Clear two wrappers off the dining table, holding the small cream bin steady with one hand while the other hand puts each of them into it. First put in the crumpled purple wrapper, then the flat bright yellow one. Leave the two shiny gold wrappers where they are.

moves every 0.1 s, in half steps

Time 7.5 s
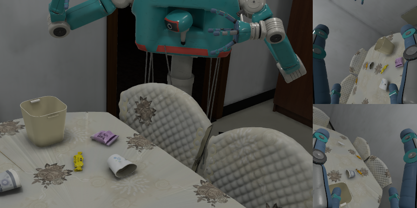C526 R417579641503507400403525499126t500427623i572500623m500572623r428500623e397637725 L555606622400507498499521598126t500573623i573500623m500427623r427500623e643651663

R501498501t500501500i499500500m500499500r501500500 L501498501
R501510496503500500500t500509500i491500500m500491500r509500500
R502530486507498498500t500512500i488500500m500488500r512500500
R503554476513494498500t500511500i489500500m500489500r511500500
R504574466520492496500t500508499i490500499m500490499r510500499
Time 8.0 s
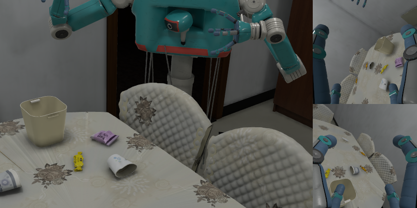C526 R418588637506515401403526498106t500440624i560500624m500560624r440500624e398639726 L555606622400507498499521598126t500573623i573500623m500427623r427500623e643651663

R504584460524490495500t500506500i489500500m500490500r510500500 L499496501
R504590457527488495500t500505500i489500500m500489500r511500500
R504592455530488495500t500505500i488500500m500488500r512500500
R503592453530488495500t500507500i489500500m500489500r511500500
R501590455531486496500t500508500i490500500m500490500r510500500
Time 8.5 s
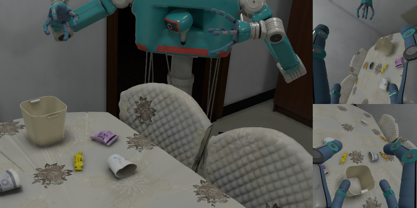C526 R419614624518540410405532495081t500449623i544500623m500544623r456500623e399641726 L555606622400507498499521598126t500573623i573500623m500427623r427500623e643651662

R501590455532486495500t500508500i495500500m500495500r505500500
R501590455532488495500t500508500i496500500m500496500r504500500e500498462
R503592453532488495500t500508500
R504592452530488495500t500508499i484500497m500484497r516500497
R503590453528488496500t500503500i499500500m500499500r501500500
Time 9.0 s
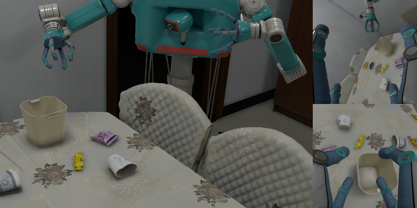C526 R420641611530563428408538494058t500462623i533500622m500533622r467500622e399640715 L555606622400507498499521598126t500573623i573500623m500427623r427500623e643651662

R505590456527490495500t500501500i502500500m500502500r498500500
R507586460524492495500
R507574471518492498500e521516462
R505558486
R503536497503498500500 L500498503
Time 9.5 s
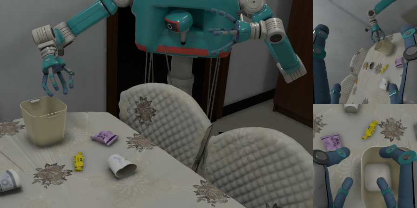C526 R421662604537572442409542495063t500462623i538500623m500538623r462500623e404643704 L555606622400507498499521598126t500573623i573500623m500427623r427500623e643651662

hold
hold
hold
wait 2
R500494503
hold
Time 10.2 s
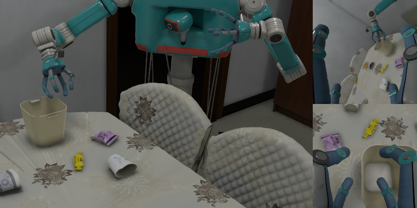C526 R421662604537573442409542495063t500462623i538500623m500538623r462500623e404644704 L555606622400507498499521598126t500573623i573500623m500427623r427500623e643651663

hold
hold
R499522504500502500500t500505500i495500500m500495500r505500500
R497548509
R497556509t500505500i495500500m500495500r505500500
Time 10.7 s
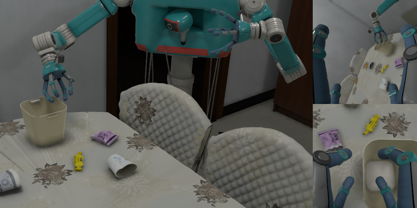C526 R421669605536573442409542496055t500466623i534500623m500535623r465500623e405646706 L555606622400507498499521598126t500573623i573500623m500427623r427500623e643651663

R499548504t500505500i495500500m500495500r505500500
R500536503500502500500t500505500i495500500m500495500r505500500
R501522501t500505500i495500500m500495500r505500500
R501510501t500505500i495500500m500495500r505500500
Rt500505500i495500500m500495500r505500500
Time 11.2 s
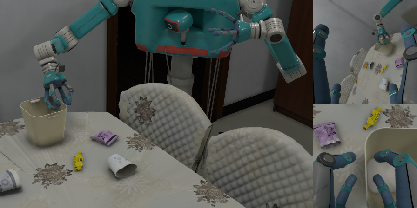C526 R421677605536572441409542496041t500473623i527500623m500528623r472500623e407649708 L555606622400507498499521598126t500573623i573500623m500427623r427500623e643651663

Rt500505500i495500500m500495500r505500500
Rt500505500i495500500m500495500r505500500
Rt500505500i495500500m500495500r505500500
Rt500505500i495500500m500495500r505500500
Rt500505500i495500500m500495500r505500500
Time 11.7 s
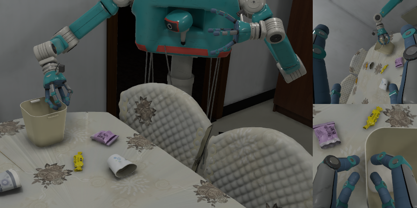C526 R421677605536573441409542496026t500481623i521500623m500521623r479500623e407649708 L555606622400507498499521598126t500573623i573500623m500427623r427500623e643651663

Rt500505500i495500500m500495500r505500500
Rt500505500i495500500m500495500r505500500
Rt500505500i495500500m500495500r505500500
Rt500505500i495500500m500495500r505500500
Rt500505500i495500500m500495500r505500500
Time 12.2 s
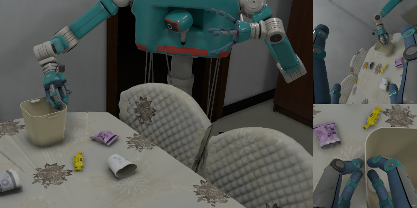C526 R421677605536573441409542496012t500488623i514500623m500514624r486500623e407649708 L555606622400507498499521598126t500573623i573500623m500427623r427500623e643651663

Rt500505500i495500500m500494500r505500500
Rt500505500i494500500m500494500r506500500
Rt500502500i494500500m500498500r506500500
Rt500500499i499500499m500499499r506500499
Rr505500499
Rt500509495i487500493m500487493r510500494
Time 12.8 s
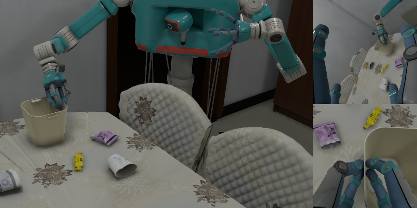C526 R421677605536573441409542496008t500490624i511500624m500512624r492500624e407649708 L555606622400507498499521598126t500573623i573500623m500427623r427500623e643651663

Rt500516491i477500486m500478487r519500487
Rt500520488i472500481m500472481r525500481
Rm500474482
Rt500518489m500475483
R499494501i475500482 L499500499t500496500i496500500m500504500r504500500
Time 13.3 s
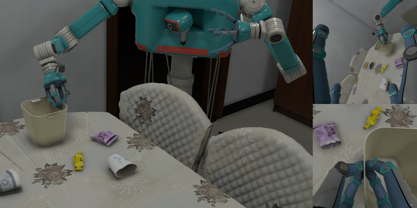C526 R421677605536573441409542496002t500493623i508500623m500508623r493500623e407649708 L555606622400507498499521598126t500573623i573500623m500427623r427500623e643651663

R500480503 L487506491504496498500t500488500i488500500m500512500r512500500
R506464500 L475514480511492497500t500488500i488500500m500512500r512500500
R522454491e501494484 L465520467518488495500t500490500i489500500m500511500r511500500
R543450483 L457524458522484494500t500494500i489500500m500511500r511500500
R567460478 L456524454527482492500t500495500i489500500m500511500r511500500
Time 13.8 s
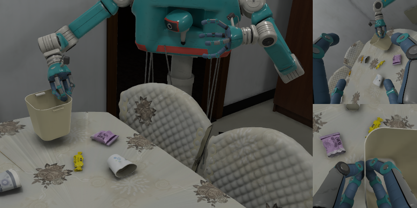C526 R427667603536573441409542497001t500493623i508500623m500508623r493500623e407647705 L546611613401512489490506599099t500557624i555500624m500445624r445500624e640650659

R584472477500498500500 L457522455529480492500t500495500i489500500m500511500r511500500
R593478477500496500500 L459518456529480492500t500494500i489500500m500511500r511500500
R594480478e530512456 L462518459529480492500t500493500i489500500m500511500r511500500
R596482482499498501500r525499481e535514456 L462518459528480490500t500492500i495500500m500505500r505500500
R596482485499496499500e537512458 L463516460527480492500t500491500i495500500m500505500r505500500
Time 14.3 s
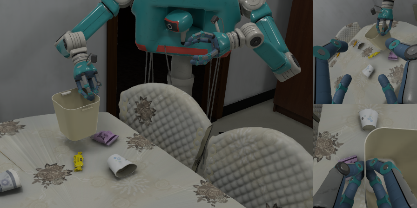C526 R453663596537573442409542494001t500493623i508500623m500508623r493500623e413649693 L535617601406524476471481594076t500547624i542500624m500458624r458500624e633646651

R594482487e538508456 L465514462528480493500t500491500
R593482488500498500500e539508455 L465516462529482492500t500499499i494500499m500506499r506500499
R594482489499498501500e542506455 L463516463529482492500t500487497i476500493m500524493r524500493
R596482491499496501500e546504456 L463516463528480490500t500495499i494500499m500506499r506500499
R595482492 L465514462527480492500t500498500i505500501m500495501r495500501
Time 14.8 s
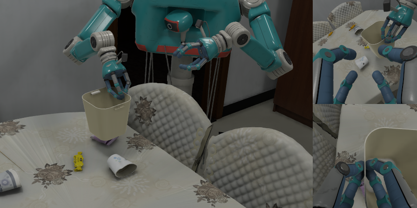C526 R479659593539573443409542492001t500493623i508500623m500508623r493500623e425651681 L525622589413539468453459579050t500535622i528500621m500472621r472500621e622640643

R595484495500498500500 L465516462528480493500t500503501
R593486497500498500500 L465518462529480492500
R588488497500498500500t500518488i475499483m500476483r525499480 L462516462528480490500
R575492499500498500500e550502473 L460518460528480490500
R561494502e543504480 L460520460527480492500
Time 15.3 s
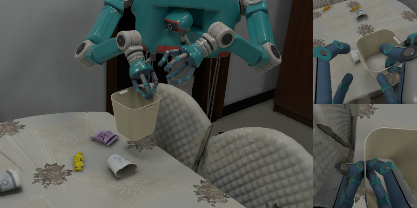C526 R502657591540573444410542491001t500493623i508500623m500508623r493500623e439651670 L515629577423554466437445555062t500538623i538500623m500462623r462500623e608632637

R543500501 L459524459528480493500
R526504502 L459528459528480493500
R511502502 L460536463527482492500
L466542469524484492500
L478542480515488495500
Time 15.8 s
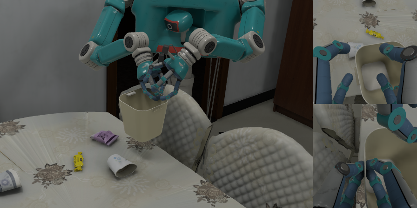C526 R507658591539573444410542491001t500493623i508500623m500508623r493500623e443651669 L505639567432567469427438529063t500538623i538500623m500462623r462500623e590622635

Ri475499482r525499480 L490538493508492497500
Ri475499482r525499480 L499522499
Ri475499482r525499480
Ri475499482m500476484r525499480
Ri475499482r525499480
Ri475499482r525499480
Ri475498482r525499480
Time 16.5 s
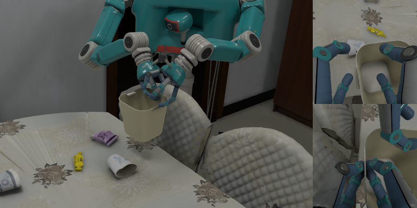C526 R507658591540573444410542491001t500494623i508500623m500508623r493500623e443651669 L504644566433568469425439526063t500538623i538500623m500462623r462500623e587622635

Ri475498482r526498480 L502494504
Ri475498482r526498480
Ri475498482r526498480
Ri475498482r526498480
Ri475498483r526498480
Ri475498483r526498480
Ri475498483r526498480 L504508501t500496500i495500500m500505500r505500500
Ri475498482r526498480 L511532502500498500500e506528508
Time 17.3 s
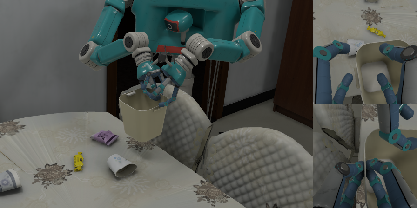C526 R507658591540573444410542491001t500493623i508500623m500508623r493500623e443651669 L505644566433568469425439526061t500537623i537500623m500463623r463500623e587623635

R501496501i475498482r526498480 L514548502500496500500t500496500i495500500m500505500r505500500
Ri475498482r526498480 L509546503500496500500t500496500i495500500m500505500r505500500
Ri475498482r526498480 L503536503500496500500t500496500i495500500m500505500r505500500
Ri475498482r526498480 L500528503t500496500i495500500m500505500r505500500
Ri475498482r526498480 L501516501t500496500i495500500m500505500r505500500
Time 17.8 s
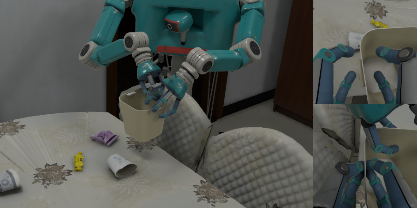C526 R507658591540573444410542491001t500493623i508500623m500508623r493500623e443651669 L506656566434568468425438523047t500531623i530500623m500470623r470500623e588629638

Ri475498482r526498480 Lt500496500i495500500m500505500r505500500
Ri475498482r526498479 Lt500496500i495500500m500505500r505500500
Ri475498482r526498479 Lt500496500i495500500m500505500r505500500
Ri475498482r526498479 Lt500496500i495500500m500505500r505500500
Ri475498482r526498479 Lt500496500i495500500m500505500r505500500
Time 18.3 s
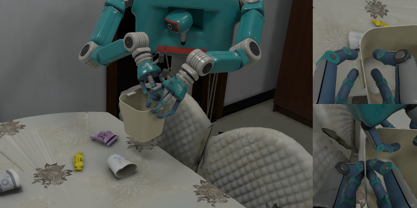C526 R507658591540573444410542491001t500493623i508500623m500508623r493500623e443651669 L507657566435568468425438523034t500524623i523500623m500477623r477500623e588630638

Ri475498482r526498479 Lt500496500i495500500m500505500r505500500
Ri475498482r526498479 Lt500496500i495500500m500505500r505500500
Ri475498482r526498479 Lt500496500i499500500m500505500r505500500
Ri475498482r526498479 Lt500496500m500505500r505500500
Ri475498482r526498479 Lt500496500m500505500r505500500
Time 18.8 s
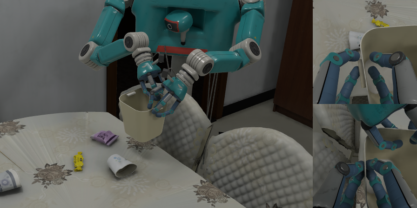C526 R507658591540573444410542491001t500494623i508500623m500508623r493500623e443651669 L507657566435568467425438523021t500518623i520500624m500484623r484500623e588630638

Ri475498482r526498479 Lt500496501m500506500r505500500
Ri475497482r526498479 Lt500496501m500506500r506500500
Ri475497482r526498479 Lt500495500m500506500r506500500
Ri475497482r526498479 Lt500494499m500506499r506500499
Ri475497482r526498479 Lt500494499m500501499r501500499
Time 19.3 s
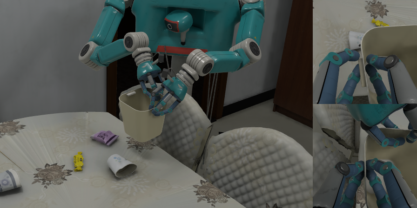C526 R507658591540573444410542491001t500494623i508500623m500508623r493500623e443651669 L507657566435568467425438523008t500511623i520500624m500490624r490500624e589630638

Ri475497482r526497479 Lt500495500
Ri475497482r526497479 Lt500496500
Ri475497482r526497479 Lt500498500i498500499m500502499r502500499
Ri475497482r526497479 Lt500494496i488500495m500513494r512500494
Ri475497482r526497479 Lt500488491i479500489m500522486r521500487
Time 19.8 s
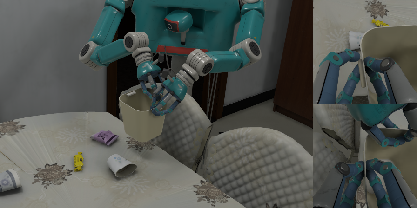C526 R507658591540573444410542491001t500493623i508500623m500508623r493500623e443651669 L507657566435568467425439523002t500507623i519500623m500491623r492500623e589630638

Ri475497482r526497479 Lt500484488i474500485m500527481r526500482
Ri475497482r526497479
Rt500509494i486498492m500487493r514498491 Lt500486490r523500483
R500494503t500501500i499500500m500499500r500500501 Li477500487
R500484503t500499500i501500500m500501500r499500500
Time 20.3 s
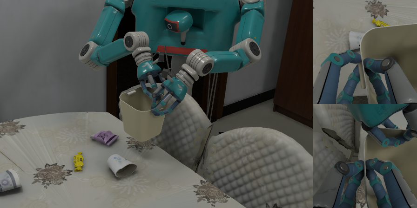C526 R507657591540573444410542491004t500492624i509500624m500510624r492500624e443651669 L507657566435568467424439523000t500505621i516500622m500491623r493500622e588630638

R500472503t500498500i502500500m500502500r498500500
R499454501t500497499i503500499m500503499r497500499 L500496503
R499434501t500492499i507500499m500507499r493500499 Li481499489
R500428503t500482499i516500498m500516499r483500498
R500434503t500478500i521500500m500521500r476500498e509470476
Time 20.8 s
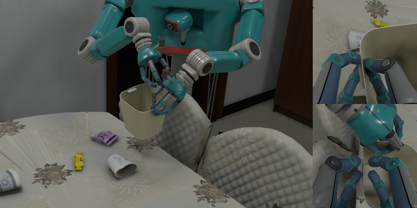C526 R507643591540573444410542491028t500479623i520500623m500520623r481500622e443645663 L507657566435568467424439523000t500505621i514500621m500492623r493500622e588630638

R500452503t500484500m500516500r482500500
R500476503t500493500i510500500r490500501
Li482499490m499526481r523499483
Ri501500500
Li482499490m499526481r523499483
Li482499490m499526481r523499483
Li482499490m498526481r523499483
R500500503r501500500 Lt499486491i482499490m498526481r523499483
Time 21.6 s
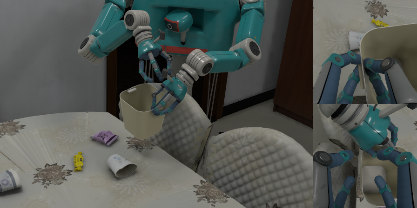C526 R507638591540573444410542491051t500467623i533500623m500532623r467500623e444642661 L507657566435568467424439523000t500505621i514500621m500492623r493500622e588630638

Lt499486491i482499490m498526481r523499483
Lt499486491i482499490m498526480r523499483
Lt499486490i482499490m498526480r523499483
Lt499486490i482499490m498526480r523499483
R497496503t500495500i504500500m500505500r496500500 Lt499486490i482499490m498526480r523499483
R478492512t500487500i513500500m500513500r487500500 Lt499486490i482499490m497526480r523499483
R451490523t500480500i521500500m500521500r479500500 Lt499486490i483498490m497526480r523499483
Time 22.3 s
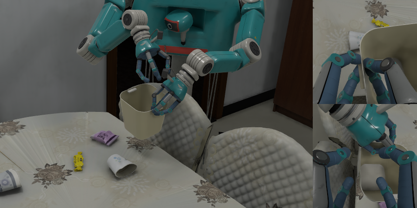C526 R504638593540573444410542491067t500459623i540500623m500540623r461500623e442642662 L507657566435568467425439523000t500505621i514500621m500492623r493500622e588630638

R427496528500496497500t500475500i526500500m500526500r474500500 Lt499486491i483498491m497526480r523499483
R413506529498490493500t500474500i527500500m500527500r472500500e438524552 Lt499486491i483498491m497526480r523498483
R410522523498488490500t500483500i521500499m500521499r479500499e441530563 Lt499486490i483498491m497526480r523498483
R413538517500488492500t500491500i512500499m500512499r488500499e447530568 Lt499486490i483498491m497527480r523498483
R421554511498488493500t500495499 Lt499486490i483498491m497527480r523498483
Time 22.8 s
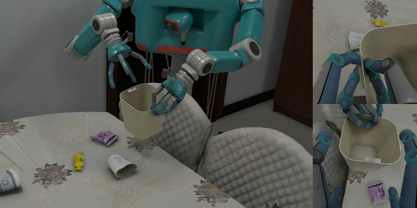C526 R481644599549569447414548482126t500430624i572500623m500572623r428500623e427648676 L507657566435568467424439523000t500505622i514500621m500492623r493500622e588630638

R431568504497488492500t500497500 Lt499486490i483498491m497527480r523498483
R440578497498488490500 Lt499486490i483498491m497527479r524498482
R450584492498488490500 Lt499486490i483498491m497527479r524498482
R463588487498488493500e508526527 Lt499486490i483498491m496527479r524498482
R471590484498490493500e519526515 Lt499486490i484498491m496527479r524498482
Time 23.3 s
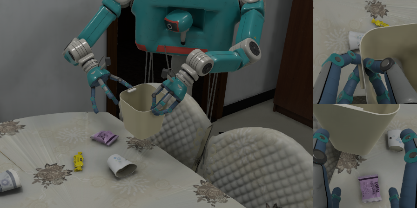C526 R467668597561564453421554472126t500427623i572500623m500572623r428500623e423655689 L506657566435568467424439523000t500505622i514500621m500492623r493500622e588630638

R481588485 Lt499486490i484498491m496527479r524498482
R490582490 Lt499486490i484498492m496527479r524498482
R497566497 Lt499486490i484498492m496527479r524498482
R500546500 Lt499486490i484498492m496527479r524498482
R500522500 Lt499486490i484498492m496527478r524498482
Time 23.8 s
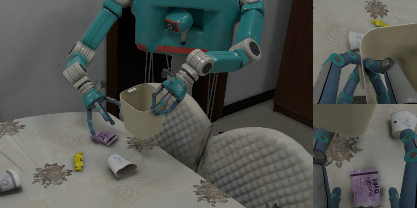C526 R465686595562563453422555470126t500428623i572500623m500572623r428500623e427660692 L507657566435568467424439523000t500505622i515500621m500492623r493500622e588630638

Lt498486490i484498492m496527478r524498482
R501498501 Lt498486490i484498492m496527478r524498482
Lt498486490i485498492m496527479r524498482
Lt498486490i485498492m496527479r524498482
Lt498486490i485498492m496527479r524498482
Lt498486490i485498492m496527479r524498482
R501494501 Lt498486490i485498492m496527479r524498482
Lt498486490i485498493m496527479r524498482
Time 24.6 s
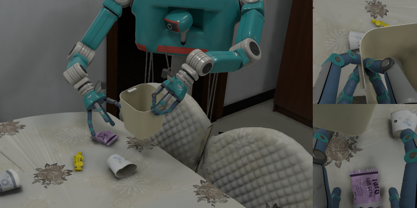C526 R465686595562563453422555471126t500428623i572500623m500572623r428500623e427660691 L507657566435568467424439523000t500505622i515500621m500492623r493500622e588630638

Lt498487490i485498493m495527479r524498482
Lt498487490i486498493m495527479r524498482
Lt498487490i486498493m495527479r524498482
R500504503t500505500i495500500m500494500r505500500 Lt498487491i486497493m495527479r524498482
R501518501 Lt498487491i486497493m495527479r524498482
R503528503i495500500m500495500r505500500 Lt498487491i486497493m495527479r524498482
R503526503t500503500i496500500m500495500r504500500 Lt498487491i486497493m495527479r524498482
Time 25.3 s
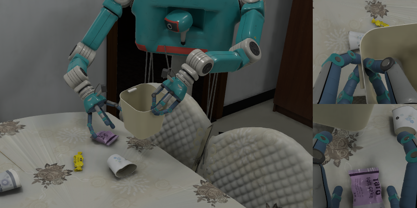C526 R466690595562563453422555470120t500432624i567500623m500566623r433500623e428661692 L507657566435568467424439523000t500505621i515500622m500492623r493500622e588630638

R501522501t500503500i496500500m500495500r504500500 Lt498487491i486497493m495527479r524498482
R499518501t500503500i496500500m500495500r504500500 Lt498487491i486497494m495527479r524498482
R497512503t500503500i496500500m500495500r504500500 Lt498487491i486497494m495527479r524498482
R497504503t500503500i496500500m500495500r504500500 Lt498487491i486497494m495527479r524498482
R497500503t500503500i496500500m500495500r504500500 Lt498487491i486497494m495527479r524498482
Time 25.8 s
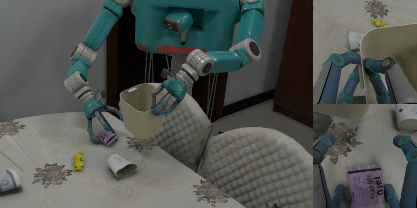C526 R465695595562563453422555470108t500437624i561500623m500559623r439500623e429661692 L507657566435568467424439523000t500505621i515500622m500492623r493500622e588630638

R497500503t500503500i496500500m500495500r504500500 Lt498487491i487497494m495527479r524498482
R497500503t500503500i496500500m500495500r504500500 Lt498487491i487497494m495527479r524498482
R497500503t500503500i496500500m500495500r504500500 Lt498487491i487497494m495527479r524498482
R497500503t500504500i496500500m500495500r504500500 Lt498487491i487497494m495527479r524498482
R499500504t500504499i496500500m500495500r504500500 Lt498487492i487497494m495527479r524498482
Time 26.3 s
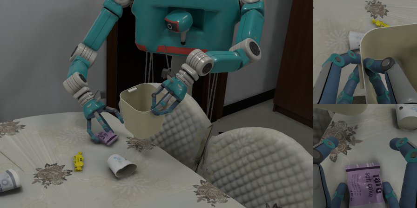C526 R465696595562563453422555470096t500442624i555500623m500552623r445500623e429662693 L507657566435568467424439523000t500505621i515500622m500492623r493500622e588630638

R499500504t500504500i496500500m500495500r504500500 Lt498487492i487497494m495527479r524498482
R497500503t500504500i496500500m500495500r504500500 Lt498487491i487497494m495527478r524498482
R497500503t500504500i496500500m500495500r504500500e507504501 Lt498487491i487497494m494527478r524498482
R497500503t500504500i495500500m500495500r505500500 Lt498487491i487497494m494527478r524498482
R499500504t500504500i495500500m500495500 Lt498487491i487497494m494527479r524497482
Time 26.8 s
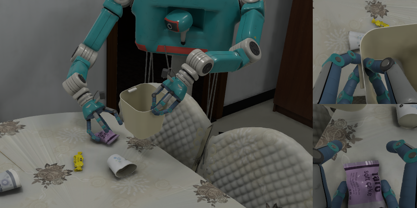C526 R464697596562563453422555470083t500449623i549500623m500545623r450500623e430662693 L507657566435568467424439523000t500505622i515500622m500492623r493500622e588630638

R499500504t500504500i495500500m500495500r505500500 Lt498487491i488497494m494527478r524497482
R497500503i495500500m500495500r505500500 Lt498487491i488497494m494527478r524497482
R497500503t500503500i495500500m500495500r505500500 Lt498487491i488497495m494527479r524497482
R497500503t500504500i495500500m500495500r505500500 Lt498487491i488497495m494527479r524497482
R497500503t500504500i495500500m500495500r505500500 Lt498487491i488497495m494527479r524497482
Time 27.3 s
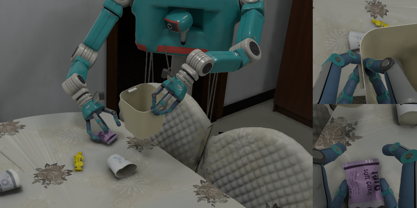C526 R463698596562563453422555470073t500454623i542500623m500540623r455500623e430662694 L507657566435568467424439523000t500505622i515500622m500492623r493500622e588630638

R499502504t500505500i495500500m500495500r505500500 Lt498487491i488497495m494527479r524497482
Rt500505500i495500500m500495500r505500500 Lt498487491i488497495m494527479r524497482
R500500503t500505500i495500500m500495500r505500500 Lt498487491i488497495m494527478r524497482
Rt500505500i495500500m500494500r505500500 Lt498487491i488497495m494527478r524497482
Rt500505500i494500500r505500500 Lt498487491i488497495m494527478r524497482
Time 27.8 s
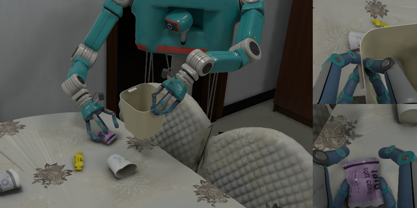C526 R463698597562563453422555470062t500461623i536500623m500537624r458500624e429662694 L507657566435568467425439523000t500505622i515500622m500492623r493500622e588630638

Rt500506500i494500500m500494500r505500500 Lt498487491i488497495m494527478r524497482
Rt500506500i494500500m500493500r505500500 Lt498487491i489497495m494527478r524497482
Rt500506500i494500500r506500500 Lt498487491i489497495m494527478r524497482
Rt500506500i494500500m500493499r506500499 Lt498487491i489497495m494527478r524497482
Rt500506500i494500500m500492499 Lt498487491i489497495m494527478r524497482
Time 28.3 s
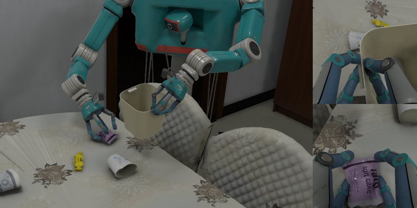C526 R463698597562563453422555471050t500470623i527500623m500533624r460500624e429662694 L507657566435568467424439523000t500505622i515500622m500492623r493500622e588630638

Rt500506500i494500500m500492499r506500499 Lt497487491i489497495m493527478r524497482
Rt500506500i494500500m500492499 Lt497487491i489496495m494527478r524497482
Rt500506500i494500500m500497499 Lt497487491i489496495m494527478r524497481
Rt500506500i494500500m500498499r501500500 Lt497487491i489496495m494527478r524497481
R499492501t500506500i494500500 Lt497487491i489496495m494527478r524497481
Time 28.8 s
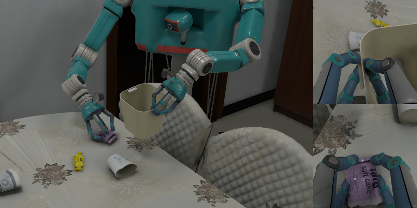C526 R463698597562563453422555470039t500479623i519500624m500532624r460500624e430662694 L507657566435568467424439523000t500505622i515500622m500492623r493500622e588630638

R499484501t500506500i494500500 Lt497487491i489496495m494527478r524497482
R501470501t500506499i494500499r501500499 Lt497487491i489496496m494527478r524497482
R501456501t500506499i494500499m500498499r501500499 Lt497487491i490496496m494527478r524497482
R500450503t500505499i494500499r501500499 Lt497487491i490496495m494527478r524497481
R499452501t500504500i495500500r501500500 Lt497487491i489496495m494527478r524497482
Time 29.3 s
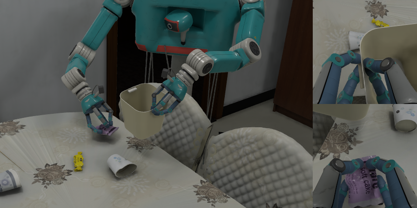C526 R463690597562563453422555471030t500489623i511500623m500532624r457500623e427661694 L507657566435568467425439523000t500505622i515500622m500492623r493500622e588630638

R499464501t500504501i495500500m500499500r501500500 Lt497487491i490496495m494527478r524497481
Ri495500500r501500500 Lt497487491i490496496m494527478r524497482
R501494501t500505500i495500500r501500500 Lt497487491i490496496m494527478r524497482
R501496501t500506500i493500502r501500500 Lt497487491i490496496m494527478r524497482
Rt500506499i492500501m500498499r501500500 Lt497487491i490496496m494527478r524497482
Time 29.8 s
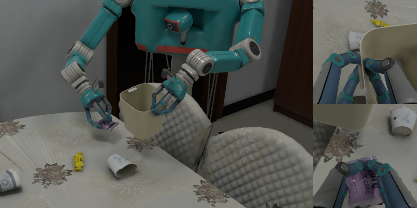C526 R463686597562563453422555471027t500493625i507500626m500533624r455500623e425660693 L507657566435568467424439523000t500505622i515500622m500492623r493500622e588630638

Rt500508499i491500499r500500499 Lt497487491i490496496m494527478r524497482
Rt500506497i491500496m500495499r503500500 Lt497487491i490496496m494527478r524497482
Rt500510494i485500493m500489497r510500499 Lt497487491i490496496m494527478r524497482
Rt500508497i493500497m500495500r505500500 Lt497487491i490496496m494527478r524497482
Ri493500497m500495500r505500500 Lt497487491i490496496m494527478r524497482
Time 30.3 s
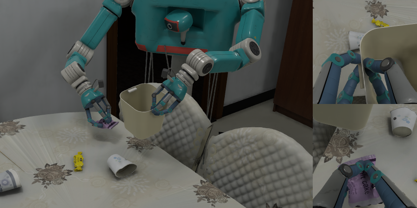C526 R463686597562563453422555470021t500494625i505500627m500529623r457500623e425660693 L507657566435568467424439523000t500505622i515500622m500492623r493500622e588630638

R500494503m500496500r505500500 Lt497487491i490496496m494527478r524497482
R500468503503500503500m500494500 Lt497487491i490496496m494527478r524497482
R500436503507500504500m500494500e487480482 Lt497487491i490496496m494527478r524497482
R503412506513500507500i493500498m500493500e482468470 Lt497487491i490496496m494527478r524497482
R506398508516498509500m500492499e476456458 Lt497487491i490496496m494527478r524497482
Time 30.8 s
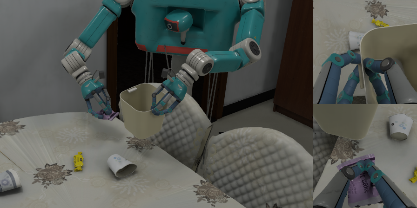C526 R463674597560567457420554474020t500494626i507500628m500528625r457500623e423655690 L507657566435568467424439523000t500505622i515500622m500492623r493500622e588629638

R512392508517498511500m500491499e480446448 Lt497487491i490496496m494527478r524497482
R519392506520498511500m500491499r500500499e488440440 Lt497487491i490496496m494527478r524496482
R530394503520498511500t500509495i490500496m500493497r504500499e500436432 Lt497487491i490496496m494527478r524496482
R541400497520498511500t500514492i482500491m500487494r512500498e514436426 Li486495494m491527478r524496482
R560416485519498509500t500518490i476500487m500483492r520500497 Li486495494m491527478r524496482
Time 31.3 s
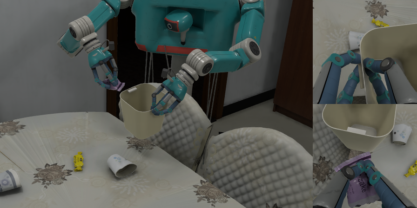C526 R469646598553579471415550482013t500495626i506500628m500521623r455500623e421639673 L506657566435568467424439523000t500505622i515500622m500492623r493500622e588630638

R578440472516498509500t500519489i474500485m500483491r521500496 Li487495494m491527478r524496482
R586472460512498508500m500485493 Li487495494m491527478r524496482
R586502452509500505500 Li487495494m491527478r524496482
R580526449506500503500 Li487495494m491527478r524496482
R570538454r515500497 Li487495494m491527478r524496482
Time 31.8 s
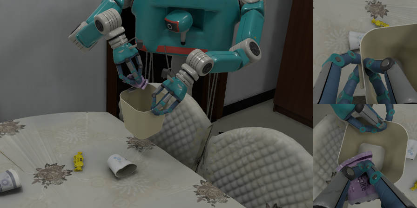C526 R491642586549585481413547487007t500496625i506500628m500517621r461500622e438628655 L507657566435568467424439523000t500505622i515500622m500492623r493500622e588630638

R551542466e550508484 Li487495494m491527478r524496482
R530536479e534514496 Li487495494m491527478r524496482
R515530490 Lt500486490i487495494m491527478r524496482
R508522497 Li488495494m491527478r524496482
R504510501 Li488495494m491527478r524496482
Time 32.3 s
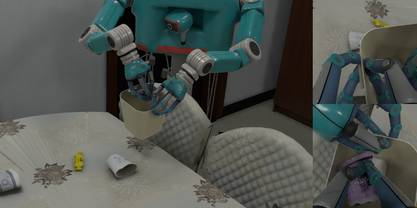C526 R500652580549585481413547486006t500496625i506500628m500516621r463500623e446630653 L507657566435568467424439523000t500505622i515500622m500492623r493500622e588630638

Li488495494m491527478r524496482
Li488495494m491527478r524496482
Li488495495m491527479r524495482
Rt500517490 Li488495495m491527479r524495483
Rt500504497i488500494m500498499r507500499 Li488495495m491527479r524495483
R500494503t500479502i514500501m500519503r494500501 Li488495495m491527479r524495483
R500492503t500455500i539500499m500536503r484500501 Li488495495m491527479r524495483
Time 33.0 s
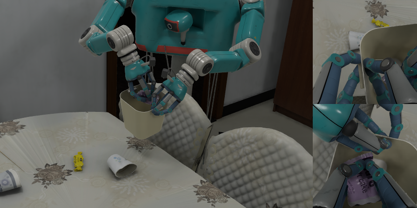C526 R500652580549585481413547486026t500486627i509500628m500526623r458500623e446630653 L507657566435568467424439523000t500505621i515500622m500492623r493500622e588630638

Rt500454498i547500497m500536501r484500500 Li488495495m491527479r524495483
Rt500470496i540500495m500530497r486500499 Li488495495m491527479r524495483
R501494501t500486496i525500494m500512497r494500499 Li488495494m491527479r524495482
R501486501i520500495m500503499r499500499 Lt500486489i488495494m491527479r524495482
R497480503i511500497m500498500r501500500 Li488495494m491527479r523495482
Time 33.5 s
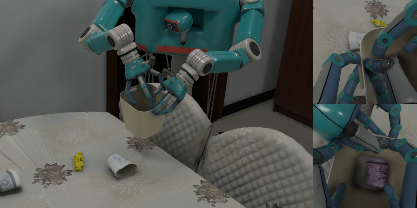C526 R499651580549585481413547487096t500447623i555500623m500557623r445500623e446629653 L507657566434568467425438523000t500505621i515500622m500492623r493500622e589630638

R487464505497502500500i503500500m500498501 Li488495495m491527479r523495482
R478448506497506500500t500497500i498500501 Li488495495m491527479r523495483
R448452506494512500500t500499500 Li488495495m491526479r523495483
R418466500490520499500 Li488495495m491526479r523495483
R402494494487526496500e442524536 Li488495495m491526479r523495483
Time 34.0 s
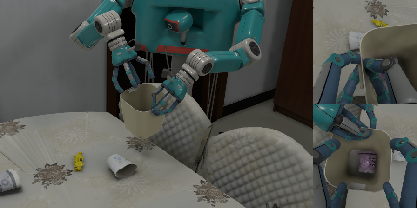C526 R485641580546583470412547494097t500445623i555500623m500555623r445500623e437627655 L506657566435568467425439523000t500505621i515500622m500492623r493500622e588630638

R401520490486528498500e448536544 Li488495495m491526480r523495483
R406540484484530499500e455540548 Li488496495m491526480r523495483
R410548479483532498500e464542548 Li488496495m491526480r523495483
R416556476483532498500 Li488496495m491526479r523495483
R423562472483532498500 Li488496495m491526479r523495483
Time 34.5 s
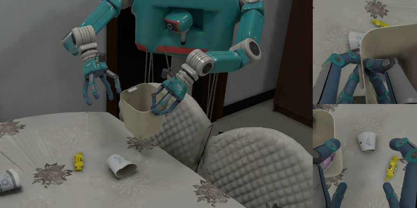C526 R460654574535576446414549513097t500445623i555500623m500555623r445500623e426637668 L506657566435568467424439523000t500505621i515500622m500492623r493500622e588630638

R428566466483534498500 Lt499485489i488496495m491526479r523495483
R435570461483534498500 Li488496495m491526479r523494483
R446574455484530499500 Li489496495m491526480r523494483
R457578452484528499500 Lt499485489i489496495m491526480r523494483
R473582453487526499500 Lt499485489i489496495m491526480r523494483
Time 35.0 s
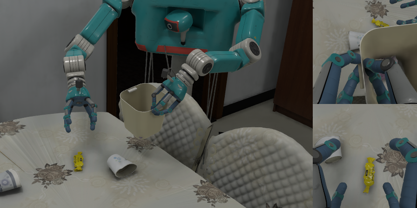C526 R444675562518567428421553530097t500445623i555500623m500555623r445500623e428646672 L507657566435568467424439523000t500505621i515500622m500492623r493500622e588630638

R488580457487524499500 Lt499485489i489496495m491526480r523494483
R499566469490516499500 Lt499485489i489496495m491526480r523494483
R504552487496508499500 Lt499485489i489496495m491526480r523494483
R504526496499504501500 Lt499485489i489496495m491526480r523494483
R503506500 Lt499485489i489496495m491526480r523494483
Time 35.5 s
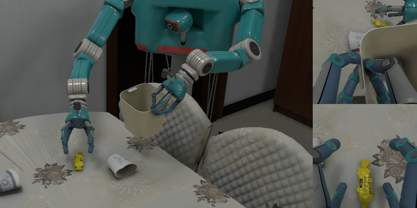C526 R443690556510563423424555535097t500445623i555500623m500555623r445500623e437649669 L506657566435568467424439523000t500505621i515500622m500492623r493500622e588630638

Lt499485489i489496495m491526480r523494483
Lt499485489i489496495m491526480r523494483
R500498503t500503500i497500500m500497500r503500500 Lt499485489i489496496m491526480r523494484
R500508500t500505500i495500500m500495500r505500500 Lt499485489i489496496m491526480r523494484
R500520497i495500500r505500500 Lt499485489i489496496m492526480r523494484
R500526494i495500500m500495500r505500500 Lt499485489i489496495m492526480r523494483
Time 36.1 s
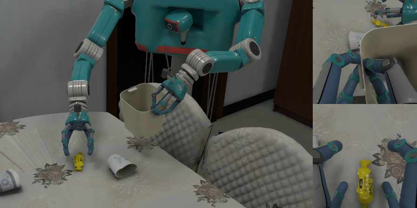C526 R443692555510563423424555535089t500449623i551500623m500551623r449500623e438648668 L507657566435568467424439523000t500505621i515500622m500492623r493500622e588630638

R500524494t500502500i495500500m500495500r505500500 Lt499485488i489496495m492526479r523494483
R500518500i495500500m500495500r505500500 Lt499485488i489496495m492526479r523494483
R500512503t500503500i495500500m500495500r505500500 Lt499485489i489496496m492526480r523494484
R499508504t500503500i495500500m500495500r505500500 Lt499485488i489496495m492526480r523494483
R500502503t500504500i495500500m500495500r505500500 Lt499485488i489496495m492526480r523494483
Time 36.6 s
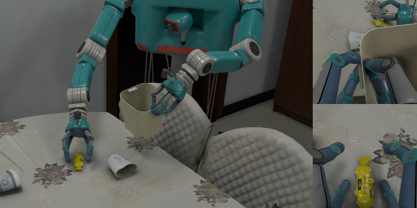C526 R443698555510563423424555535079t500452623i545500623m500545623r456500623e441648667 L507657566435568467424439523000t500505621i515500622m500492623r493500622e588630638

R502500504t500505500i495500500m500495500r505500500 Lt499485489i489496495m492526480r523493484
R500500506t500505500i495500500m500495500r505500500 Lt499485489i489496496m492526481r523493484
R500500506t500505500i495500500m500495500r505500500 Lt499485489i490496496m492526481r523493484
R499500504t500505500i495500500m500495500r505500500 Lt499485489i490496496m492526480r523493484
R499500504t500505500i495500500m500495500r505500500 Lt499485489i489496495m492527479r522493484
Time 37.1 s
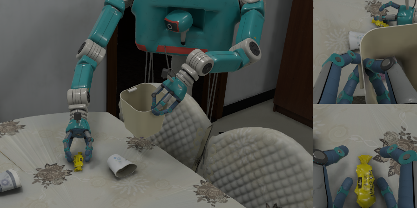C526 R443699556510563423424555535065t500460623i538500623m500538623r462500623e441648667 L507657566435568467424439523000t500505621i515500622m500492623r493500622e588630638

R499500504t500505500i495500500m500495500r505500500 Lt499485489i489496495m492527479r522493484
R500500506t500505500i495500500m500495500r505500500 Lt499485489i489496496m492527480r522493484
R500500506t500505500i495500500m500494500r505500500 Lt499485489i490496496m492527480r522493484
R500500506t500505500i495500500m500495500r505500500 Lt499485489i490496496m492527480r522493484
R499500504t500505500i495500500m500495500r505500500 Lt499485489i489496495m492527479r522493484
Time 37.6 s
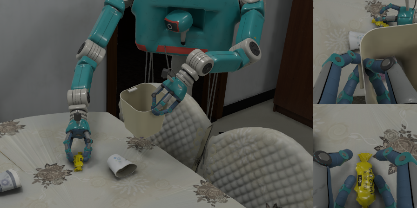C526 R443700556510563423424555535050t500467623i531500623m500530623r469500623e440649668 L507657566435568467424439523000t500505621i515500622m500492623r493500622e588630638

R499500504t500504500i495500500m500494500r505500500 Lt499485489i489496495m492527479r522493484
R500500506t500504500i495500500m500494500r505500500 Lt499485489i489496495m492527479r522493484
Rt500504500i495500500m500494500r505500500 Lt499485489i490496496m492527480r522493484
R500500503t500504500i495500500m500494500r505500500 Lt499485489i490496496m492527480r522493484
R500500503t500504500i495500500m500494500r505500500 Lt499485489i490496496m492527480r522493484
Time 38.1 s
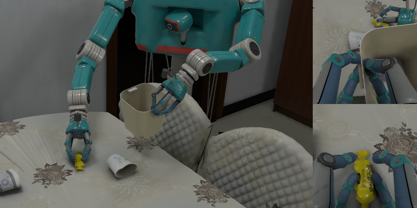C526 R443701557510563423424555535036t500474623i524500623m500523624r476500623e440650669 L507657566435568467424439523000t500505621i515500622m500492623r493500622e588630638

R502500504t500504500i495500500m500494500r505500500e507508504 Lt499485489i490496495m492527479r522493484
R500500506t500504500i495500500m500494499r506500500e506508505 Lt499485489i490496495m492527479r522493484
R500500506t500504500i495500500m500493499r506500500 Lt499485489i490496496m492527480r522493484
R499500504t500504500i495500500m500494499r506500499 Lt499485489i490496496m492526480r522493484
R499500504t500504500i494500500m500494500r507500499 Lt499485489i490496496m492526480r522492484
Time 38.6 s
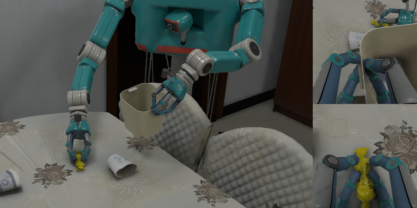C526 R443701558510563423424555535023t500480623i517500623m500516624r481500624e441651669 L507657566435568467424439523000t500505621i515500622m500492623r493500622e588630638

R499502504t500505500i494500500m500494499r508500499 Lt499485489i489496496m492526480r522492484
R499502504t500505500i494500500m500493499 Lt499485489i489496496m492527480r522492484
R500502506t500505500i494500500m500492499r508500499 Lt499485489i489496496m492527480r522492484
R500502506t500505500i494500499r509500498 Lt499485489i489496495m492527479r522492484
Rt500505500i494500499m500491498r509500498 Lt499485489i489496495m492527479r522492484
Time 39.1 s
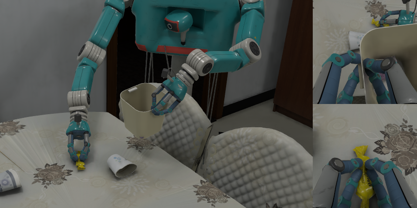C526 R443702559510563423424555535012t500487623i509500624m500513625r485500625e441651670 L507657566435568467425439523000t500505621i515500622m500492623r493500622e588630638

Rt500505500i494500500m500496498r504500498 Lt499485489i489496495m492527479r522492484
Rt500505500i494500501 Lt499485489i490496495m492527479r522492484
Rt500505500i493500502 Lt499485489i490496495m492527479r522492484
R499492504t500506500i493500500 Lt499485489i490496496m492526480r522492484
R499480504t500507499 Lt499485489i490496496m492526480r522492484
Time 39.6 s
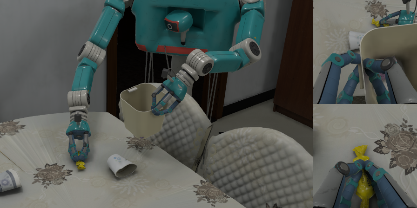C526 R443702559510563423424555535008t500491625i504500627m500513625r485500625e440652671 L507657566435568467425439523000t500505621i515500622m500492623r493500622e588630638

R499464501t500508498 Lt499485489i490496496m492526480r522492484
R500450500m500495498r506500498 Lt499485489i489496496m492526480r522492484
R501448501t500509495i488500495m500489495r512500495 Lt499485489i489496496m492526480r522492484
R500456503t500513492i481500490m500483491r518500491 Lt499485489i489496495m492527479r522492484
R500472503t500517489i476500486m500479487r523500487 Lt499485489i489496495m492527479r522492484
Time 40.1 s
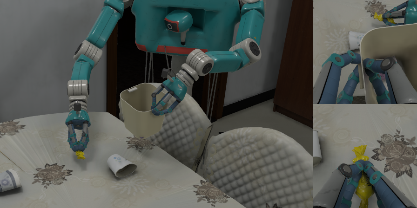C526 R442691559510563423424555535004t500493625i503500627m500510624r486500625e437651672 L507657566435568467425439523000t500505621i515500622m500492623r493500622e588630638

Rt500517490m500480488 Lt499485489i489496495m492527479r522492484
Rr521500488 Lt499485490i490496496m492526480r522492484
Rm500483490 Lt499485490i490496496m492526480r522491484
R501494501 Lt499485489i490496495m492527479r522491484
R501468501501498501500 Lt499485489i489496495m492527479r522491484
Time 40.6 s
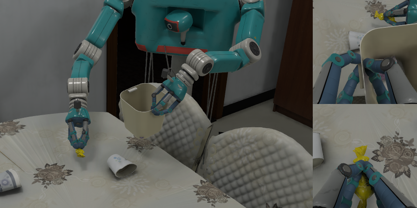C526 R443689559510563423424555535001t500493625i502500626m500507623r487500624e436651672 L507657566435568467424439523000t500505621i515500622m500492623r493500622e588630638

R504438501503496503500 Lt499485489i490496495m492527479r522491484
R514416502507492504500 Lt499485489i490496496m492526480r522492484
R527408506513488507500 Lt499485489i490496496m492526480r522492484
R540406510514486508500e495464473 Lt499485489i490496496m492527480r522492484
R553412516516486509500e502466472 Lt499485489i489496495m492527479r522492484
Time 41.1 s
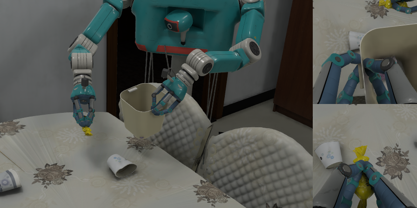C526 R450667560513571431418547532001t500493625i502500626m500507623r487500624e432644668 L507657566435568467424439523000t500505621i515500622m500492623r493500622e588630638

R560418523517484508500e504464469 Lt499485489i489496496m492526480r522492484
R563422526517482508500e509462467 Lt499485489i489496496m492526480r522492484
R568428530519482509500 Lt499485489i489496496m492527480r522492484
R573434533519484509500 Lt499485489i489496495m492527479r522492484
R576440535517484511500 Lt499485489i489496495m492527479r522492484
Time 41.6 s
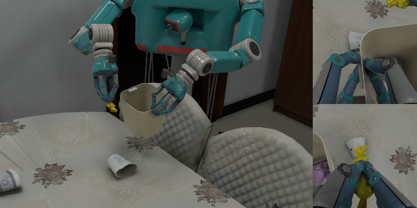C526 R469648568516583446410535526001t500493625i502500626m500507623r488500624e435633659 L507657566435568467424439523000t500505621i515500622m500492623r493500622e588630638

R579446538516482509500 Lt499485489i489496495m492527479r522492484
R584462542517482508500 Lt499485489i490496495m492527479r522492484
R586478542517484508500e546486477 Lt499485489i490496495m492527479r522492484
R575508537513488507500 Lt499485489i490496496m492526480r522492485
R562536530512490505500 Lt499485489i489496496m492526480r522492485
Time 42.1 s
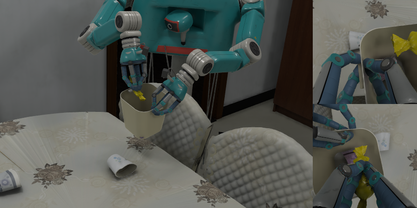C526 R490644578516591461405525517001t500493625i502500626m500507623r488500624e445628653 L507657566435568467425439523000t500505621i515500622m500492623r493500622e588630638

R536546520507492504500 Lt499485489i489496496m492526480r522492485
R516540509 Lt499485489i489496495m492527479r522492484
R506530503 Lt499485489i489496495m492527479r522492484
R503520503501500499500 Lt499485489i489496495m492527479r522492484
R500510503 Lt499485489i489496495m492527479r522492484
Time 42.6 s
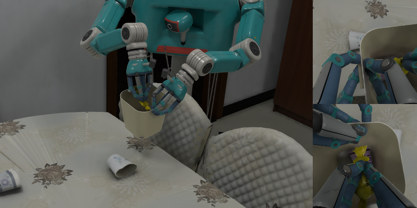C526 R494654580517592464404523515001t500493625i502500626m500507623r488500624e447632654 L507657566435568467424439523000t500505621i515500622m500492623r493500622e588630638

R500502503500500500500 Lt499485489i489496495m492527479r522492484
Lt499485489i489496495m492527479r522492484
Lt499485489i489496495m492527479r522492484
Rt500516491r520500489 Lt499485488i489496495m492527479r522492484
R499494501t500507495i488500494m500493495r511500493 Lt499485488i489496495m492527479r522492484
R499492501t500486499i511500500m500513500r492500498 Lt499485489i489496495m492527480r522492484
R500492503t500470500i534500499m500528501r477500499 Lt499485489i489496495m492526479r522492484
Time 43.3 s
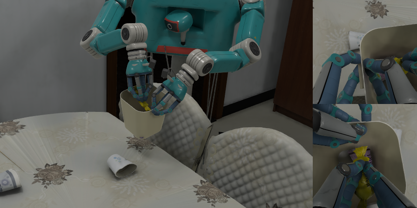C526 R494654580516592464404523515006t500490624i503500626m500510622r486500624e447632654 L507657566435568467424439523000t500505621i515500622m500492623r493500622e588630638

Rt500475499i536500496m500530500r475500499 Lt499485489i489496495m492527479r522492484
R501496501t500481499i529500497 Lt499485489i489496495m492527479r522492484
Rt500492498m500511499 Lt499485489i489495495m492526480r522492484
R500490503499500499500r496500500 Lt499485489i489495495m492526480r522492484
R500482506497498497500m500501500r499500500 Lt499485489i489495495m492526480r522492484
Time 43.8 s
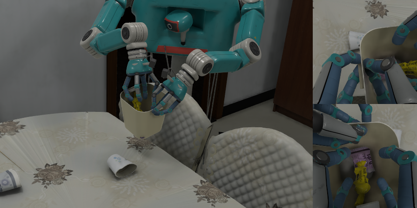C526 R494653580517592463404524515063t500462623i538500623m500539623r462500623e447632654 L507657566435568467425439523000t500505621i515500622m500492623r493500622e588630638

R505472510491496495500 Lt499485489i489495495m492526479r522492484
R512462517486494492500 Lt499485489i489495495m492526479r522492484
R525460526481492488500e492522514 Lt498485489i489495495m492526480r522492484
R539462534478490485500e495534520 Lt498485489i489495495m492526480r522492484
R548468539477488484500e499536521 Lt498485489i489495495m492526480r522492484
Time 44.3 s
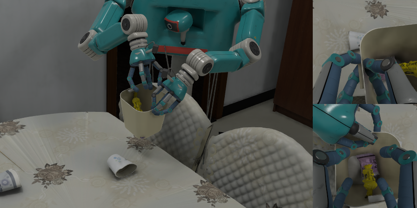C526 R499644585527584452406534505064t500462623i539500623m500539623r461500623e445636657 L507657566435568467425439523000t500505621i515500622m500492623r493500622e588630638

R550472538475488485500 Lt498485489i489495495m492526480r522492484
R539484531481492488500 Lt498485489i489495495m492526480r522492484
R528498523488494492500 Lt498485489i489495495m492526480r522492484
R515502514 Lt498485489i489495495m492526480r522492484
Lt498485489i489495495m492526480r522492484
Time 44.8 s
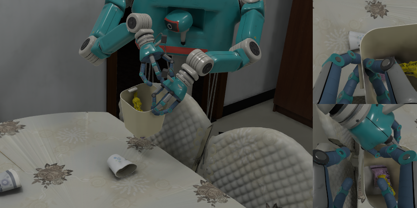C526 R509641591538573443409542493064t500462623i539500623m500539623r461500623e445643661 L507657566435568467424439523000t500505621i515500622m500492623r493500622e588630638

Lt498485489i489495495m492526480r522492484
Lt498485489i489495495m492526480r522492484
R501500501t500503500i496500499m500497500r503500500 Lt498485489i489495495m492526480r522492484
R499520501500498500500t500505500i495500499m500496500r505500500 Lt498485489i489495495m492526480r522492484
R494544503500496500500i495500500m500495500 Lt498485489i489495495m492526480r522492484
R494554503500496500500t500505500i496500500m500496500r505500500 Lt498485489i489495495m492526480r522492484
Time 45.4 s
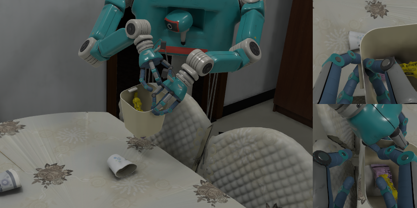C526 R508648591539573444410542491055t500466623i534500623m500535623r465500623e444645664 L507657566435568467424439523000t500505621i515500622m500492623r493500622e588630638

R497550503499496499500t500505500i496500500m500496500r505500500 Lt498485489i489495495m492526480r522492484
R499538501i496500500m500496500r505500500 Lt498485489i489495495m492526480r522492484
R499526501500498500500t500504500i496500500m500496500r505500500 Lt498485489i490495495m492526481r523492483
R500512503t500504500i496500500m500496500r505500500 Lt498485489i490495496m492526481r524492482
Rt500504500i496500500m500496500r505500500 Lt498485489i490495496m492526481r524492482
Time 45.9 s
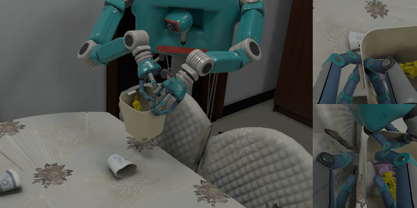C526 R508656591541573445410542489043t500473623i529500623m500529623r472500623e442649668 L506657566435568467424439523000t500505621i514500622m500491623r493500622e588630638

Rt500504500i496500500m500496500r505500500 Lt498485489i490495496m492526480r524492482
Rt500504500i496500500m500496500r505500500 Lt498485489i490495496m492526480r524492482
Rt500504500i496500500m500496500r505500500 Lt498485489i490495496m492526480r524492482
Rt500504500i496500500m500496500r505500500 Lt498485489i490495496m492526480r524492482
Rt500504500i496500500m500496500r505500500 Lt499484488i491493496m493526481r523500483
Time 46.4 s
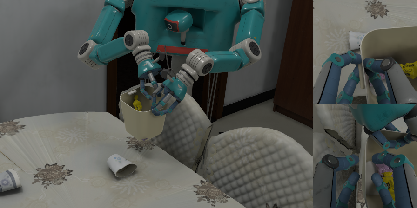C526 R508656591541573445410542489031t500479623i523500623m500524623r479500623e442649668 L507657566435568467424439523000t500505621i515500622m500491623r493500622e588630638

Rt500504500i496500500m500496500r505500500 Lt499484488i491493496m493526481
Rt500504500i496500500m500496500r505500500 Lt499484488i491493496m493526481
Rt500504500i496500500m500496500r505500500 Lt499484488i491493496m493526481
Rt500504500i496500500m500496500r505500500 Lt499484488i491493496m493526481
Rt500504500i496500500m500496500r505500500 Lt499484488i491493496m493526481
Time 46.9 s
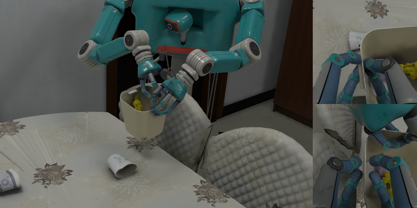C526 R508656591541573445410542489019t500485623i518500623m500518623r486500623e442649668 L507657566435568467424439523000t500505621i515500622m500491623r493500622e588630638

Rt500504500i495500500m500496500r505500500 Lt499484488i491493496m493526481
Rt500504500i495500500m500496500r506500500 Lt499484488i491493496m493526481
Rt500504500i495500500m500496500r506500499 Lt499484488i491493496m493526481
Rt500504500i495500500m500496500r501500499 Lt499484488i491493496m493526481
Rt500504500i495500500m500496500r500500499 Lt499484488i491493496m493526481
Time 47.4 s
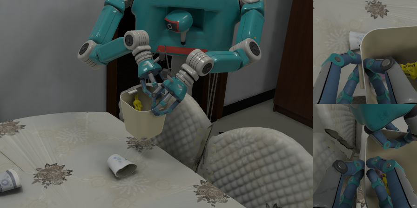C526 R508656592541573445410542489008t500491623i512500624m500513623r490500624e442649668 L507657566435568467424439523000t500505621i515500621m500491623r493500622e588630638

R500498500t500505500i499500500m500495500 Lt499484488i491493496m493526481
Rt500499500m500495500 Lt499484488i491493496m493526480
Rm500497500 Lt499484488i490493496m493526480
Rt500507496i488500494m500492495r510500495 Lt499484488i490493496m493526480
Rt500515492i479500488m500484489r519500489 Lt499484488i490493496m493526480
Rt500516491i479500487m500482488r520500487 Lt499484488i490493496m493526480
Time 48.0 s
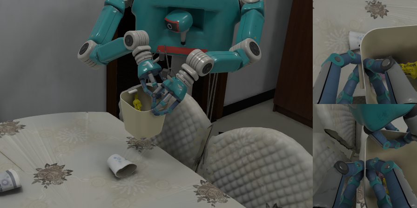C526 R508656591541573445410542489002t500493623i509500623m500508622r492500622e442650668 L506657566435568467425439523000t500505621i515500621m500491623r493500622e588630638

Rt500513492i483500489m500485490r517500489 Lt499484488i490493496m493526480
Ri483500490r516500490 Lt499484488i490493496m493527480
Lt499484488i490493496m493527480
Rr516499490 Lt499484488i490493496m493526480
R500496503 Lt499486490i492495497m494523483r520500486
R500494503 Lt500494496i496498499m497510494r509500495
R499492501 L501492501t500501500i501500500m500499500r499500500
L501482501500500500500t500502500i502500500m500498500r498500500
R500494503 L503468503t500503500i503500500m500498500r498500500
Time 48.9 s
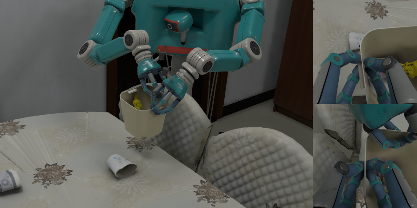C526 R508656591541573445410542489002t500493623i508500623m500508622r492500622e442649667 L507655566435568467424439523006t500507621i516500622m500488624r491500623e589629638

L506448505t500503499i504500500m500497499r497500499
L512432508t500512501i511500501m500489499r488500500
R500496500t500513492i483499489m500483489r517499489 L530426517t500521502i520500501m500479498r480500501
R499498501t500515491i481499488m500480487r518499488 L550430525t500521502m500478497r480500501e549506494
R490500505i481499488r518499488 L562446533i510500501m500485498
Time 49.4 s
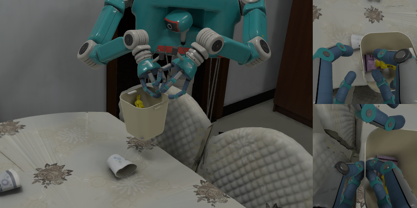C526 R508655591541573445410542489001t500493623i508500623m500508622r493500622e442649667 L515638570435568467425439523048t500529623i534500623m500467622r472500623e596627635

R473502508t500513492i482499489m500484490r515499490e486508515 L564464534i501500500m500496500
R454508512500502500500i482499488m500483489r516498490e474512525 L555478529i497500500m500502501
R440512515i482499488r516498490e462512533 L542488523t500501500i497500500
R426514516500504500500t500515490i480499486m500481487r518498488e452510540 L523494513r499500500
R414516516499506501500t500517489i477499484m500479485r521498486e448508547 L509496505
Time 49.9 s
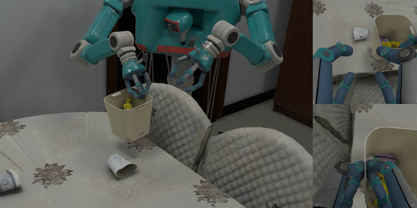C526 R492659594540573444410542491001t500493623i508500623m500508622r493500622e434652675 L526634576435568467424439523053t500532623i533500623m500466623r468500623e609631636

R410516518499506501500i476499483m500478484r522498485e447508552 L500496503
R409518519500506500500i477498483r521498485e448506553
R410516518500506500500i477498483r521498485e451502553
R409514516500506500500i477498483r521498485e455498551
R409514516500506500500i477498484r521498485
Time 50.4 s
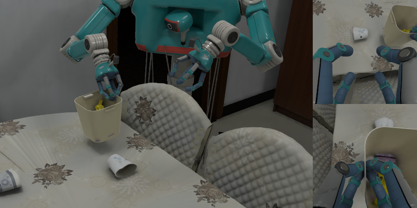C526 R467664599536573442409542496001t500494623i508500622m500508622r493500622e420653689 L526634576435568467424439523052t500533623i533500623m500467623r467500623e609631636

R409514516499508501500i477498483r521498485
R409512516499508501500i477498483r521498485
R407510515500506500500i477498483r521498485
R409510513500506500500i477498483r521498485e473490541
R409510513500506500500i477498483r521498485e479492538
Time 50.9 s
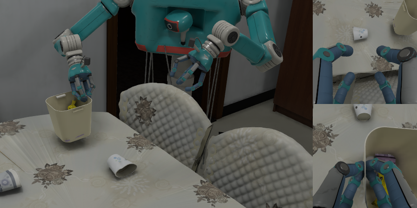C526 R441668603533573440409542502001t500494623i508500622m500508622r493500622e410650702 L526634576435568467424439523052t500533623i533500623m500467623r467500623e609631636

R411508513499506501500i477498483r521498485
R416506512499504501500i477498483r521498485
R428508510i477498483r521498485
R445512506500502500500t500517488i477498483r521498485
R468516503i477498483r521498485
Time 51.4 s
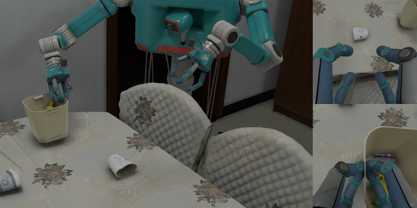C526 R422672605531573439410542504001t500494622i508500622m500508622r493500622e405647709 L526634576435568467424439523052t500533623i533500623m500467623r467500623e609631636

R485516502i477498483r521498485
R496514502i477498483r521498485
R500514503i477498483r521497485
R500508503i477498483r521497485
Ri477498483r521497485
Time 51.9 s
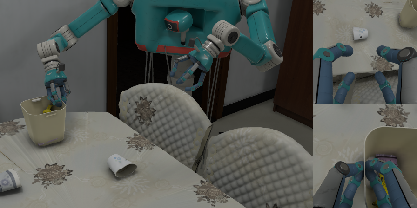C526 R421675605531573438409542504001t500493623i508500622m500508622r493500622e406648709 L526634576435568467424439523052t500533623i533500623m500467623r467500623e609631636

Ri477497484r521497486
Ri477497484r521497486
Rt500515490i480498486m500481487r518498488
R499496501t500507496i491499495m500491495r508499495
R499492501t500499500i501500500m500501500r499500500
R500490500t500498500i502500500m500502500r498500500
R501492501t500497500i503500500m500503500r497500500
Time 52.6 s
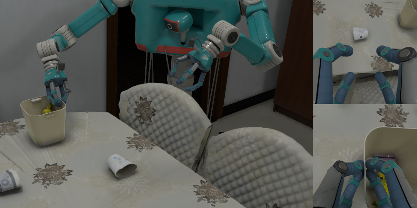C526 R420675605531573438409542504006t500491623i510500623m500510622r491500622e405647709 L526634576435568467424439523052t500533623i533500623m500467623r467500623e609631636

R500482503t500496500i503500500m500504500r496500500
R499466504t500488500i511500500m500511500r488500500e496494499
R497446509t500479500i519500500m500520500r481500501
R494432516t500480500i519500500m500519501r480500501
R484428532t500488500m500513501
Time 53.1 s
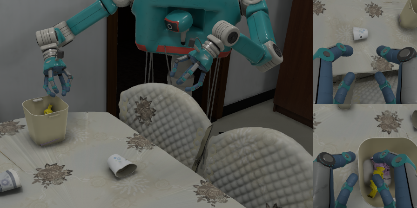C526 R419662607530573438409542504046t500470623i528500623m500529623r472500623e403644710 L526634576435568467424439523052t500533623i533500623m500467623r467500623e609631636

R476436549r493500500
R472450559
R471466561e486486553
R474480552e492494547
R480488539e496496537
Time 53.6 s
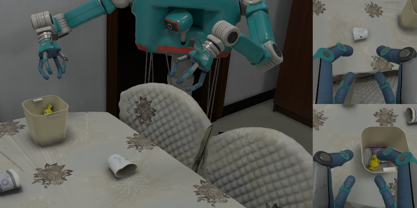C526 R412653622531572438409542504051t500467623i532500623m500532623r468500623e398638722 L526634576435568467424439523052t500533623i533500623m500467623r467500623e609631636

R490492523
hold
hold
hold
hold
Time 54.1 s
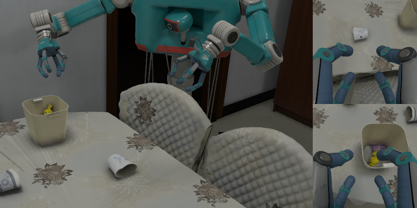C526 R411652624531572438409542504051t500467623i532500623m500532623r468500623e397638725 L526634576435568467424439523052t500533623i533500623m500467623r467500623e609631636

hold
hold
R499498501
hold
hold
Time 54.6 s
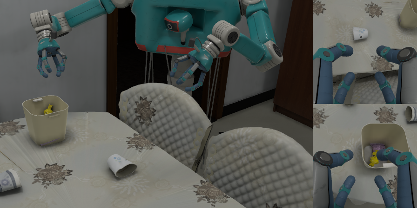C526 R411652624531573438409542504051t500467623i532500623m500532623r468500623e397638725 L526634576435568467424439523052t500533623i533500623m500467623r467500623e609631636

done
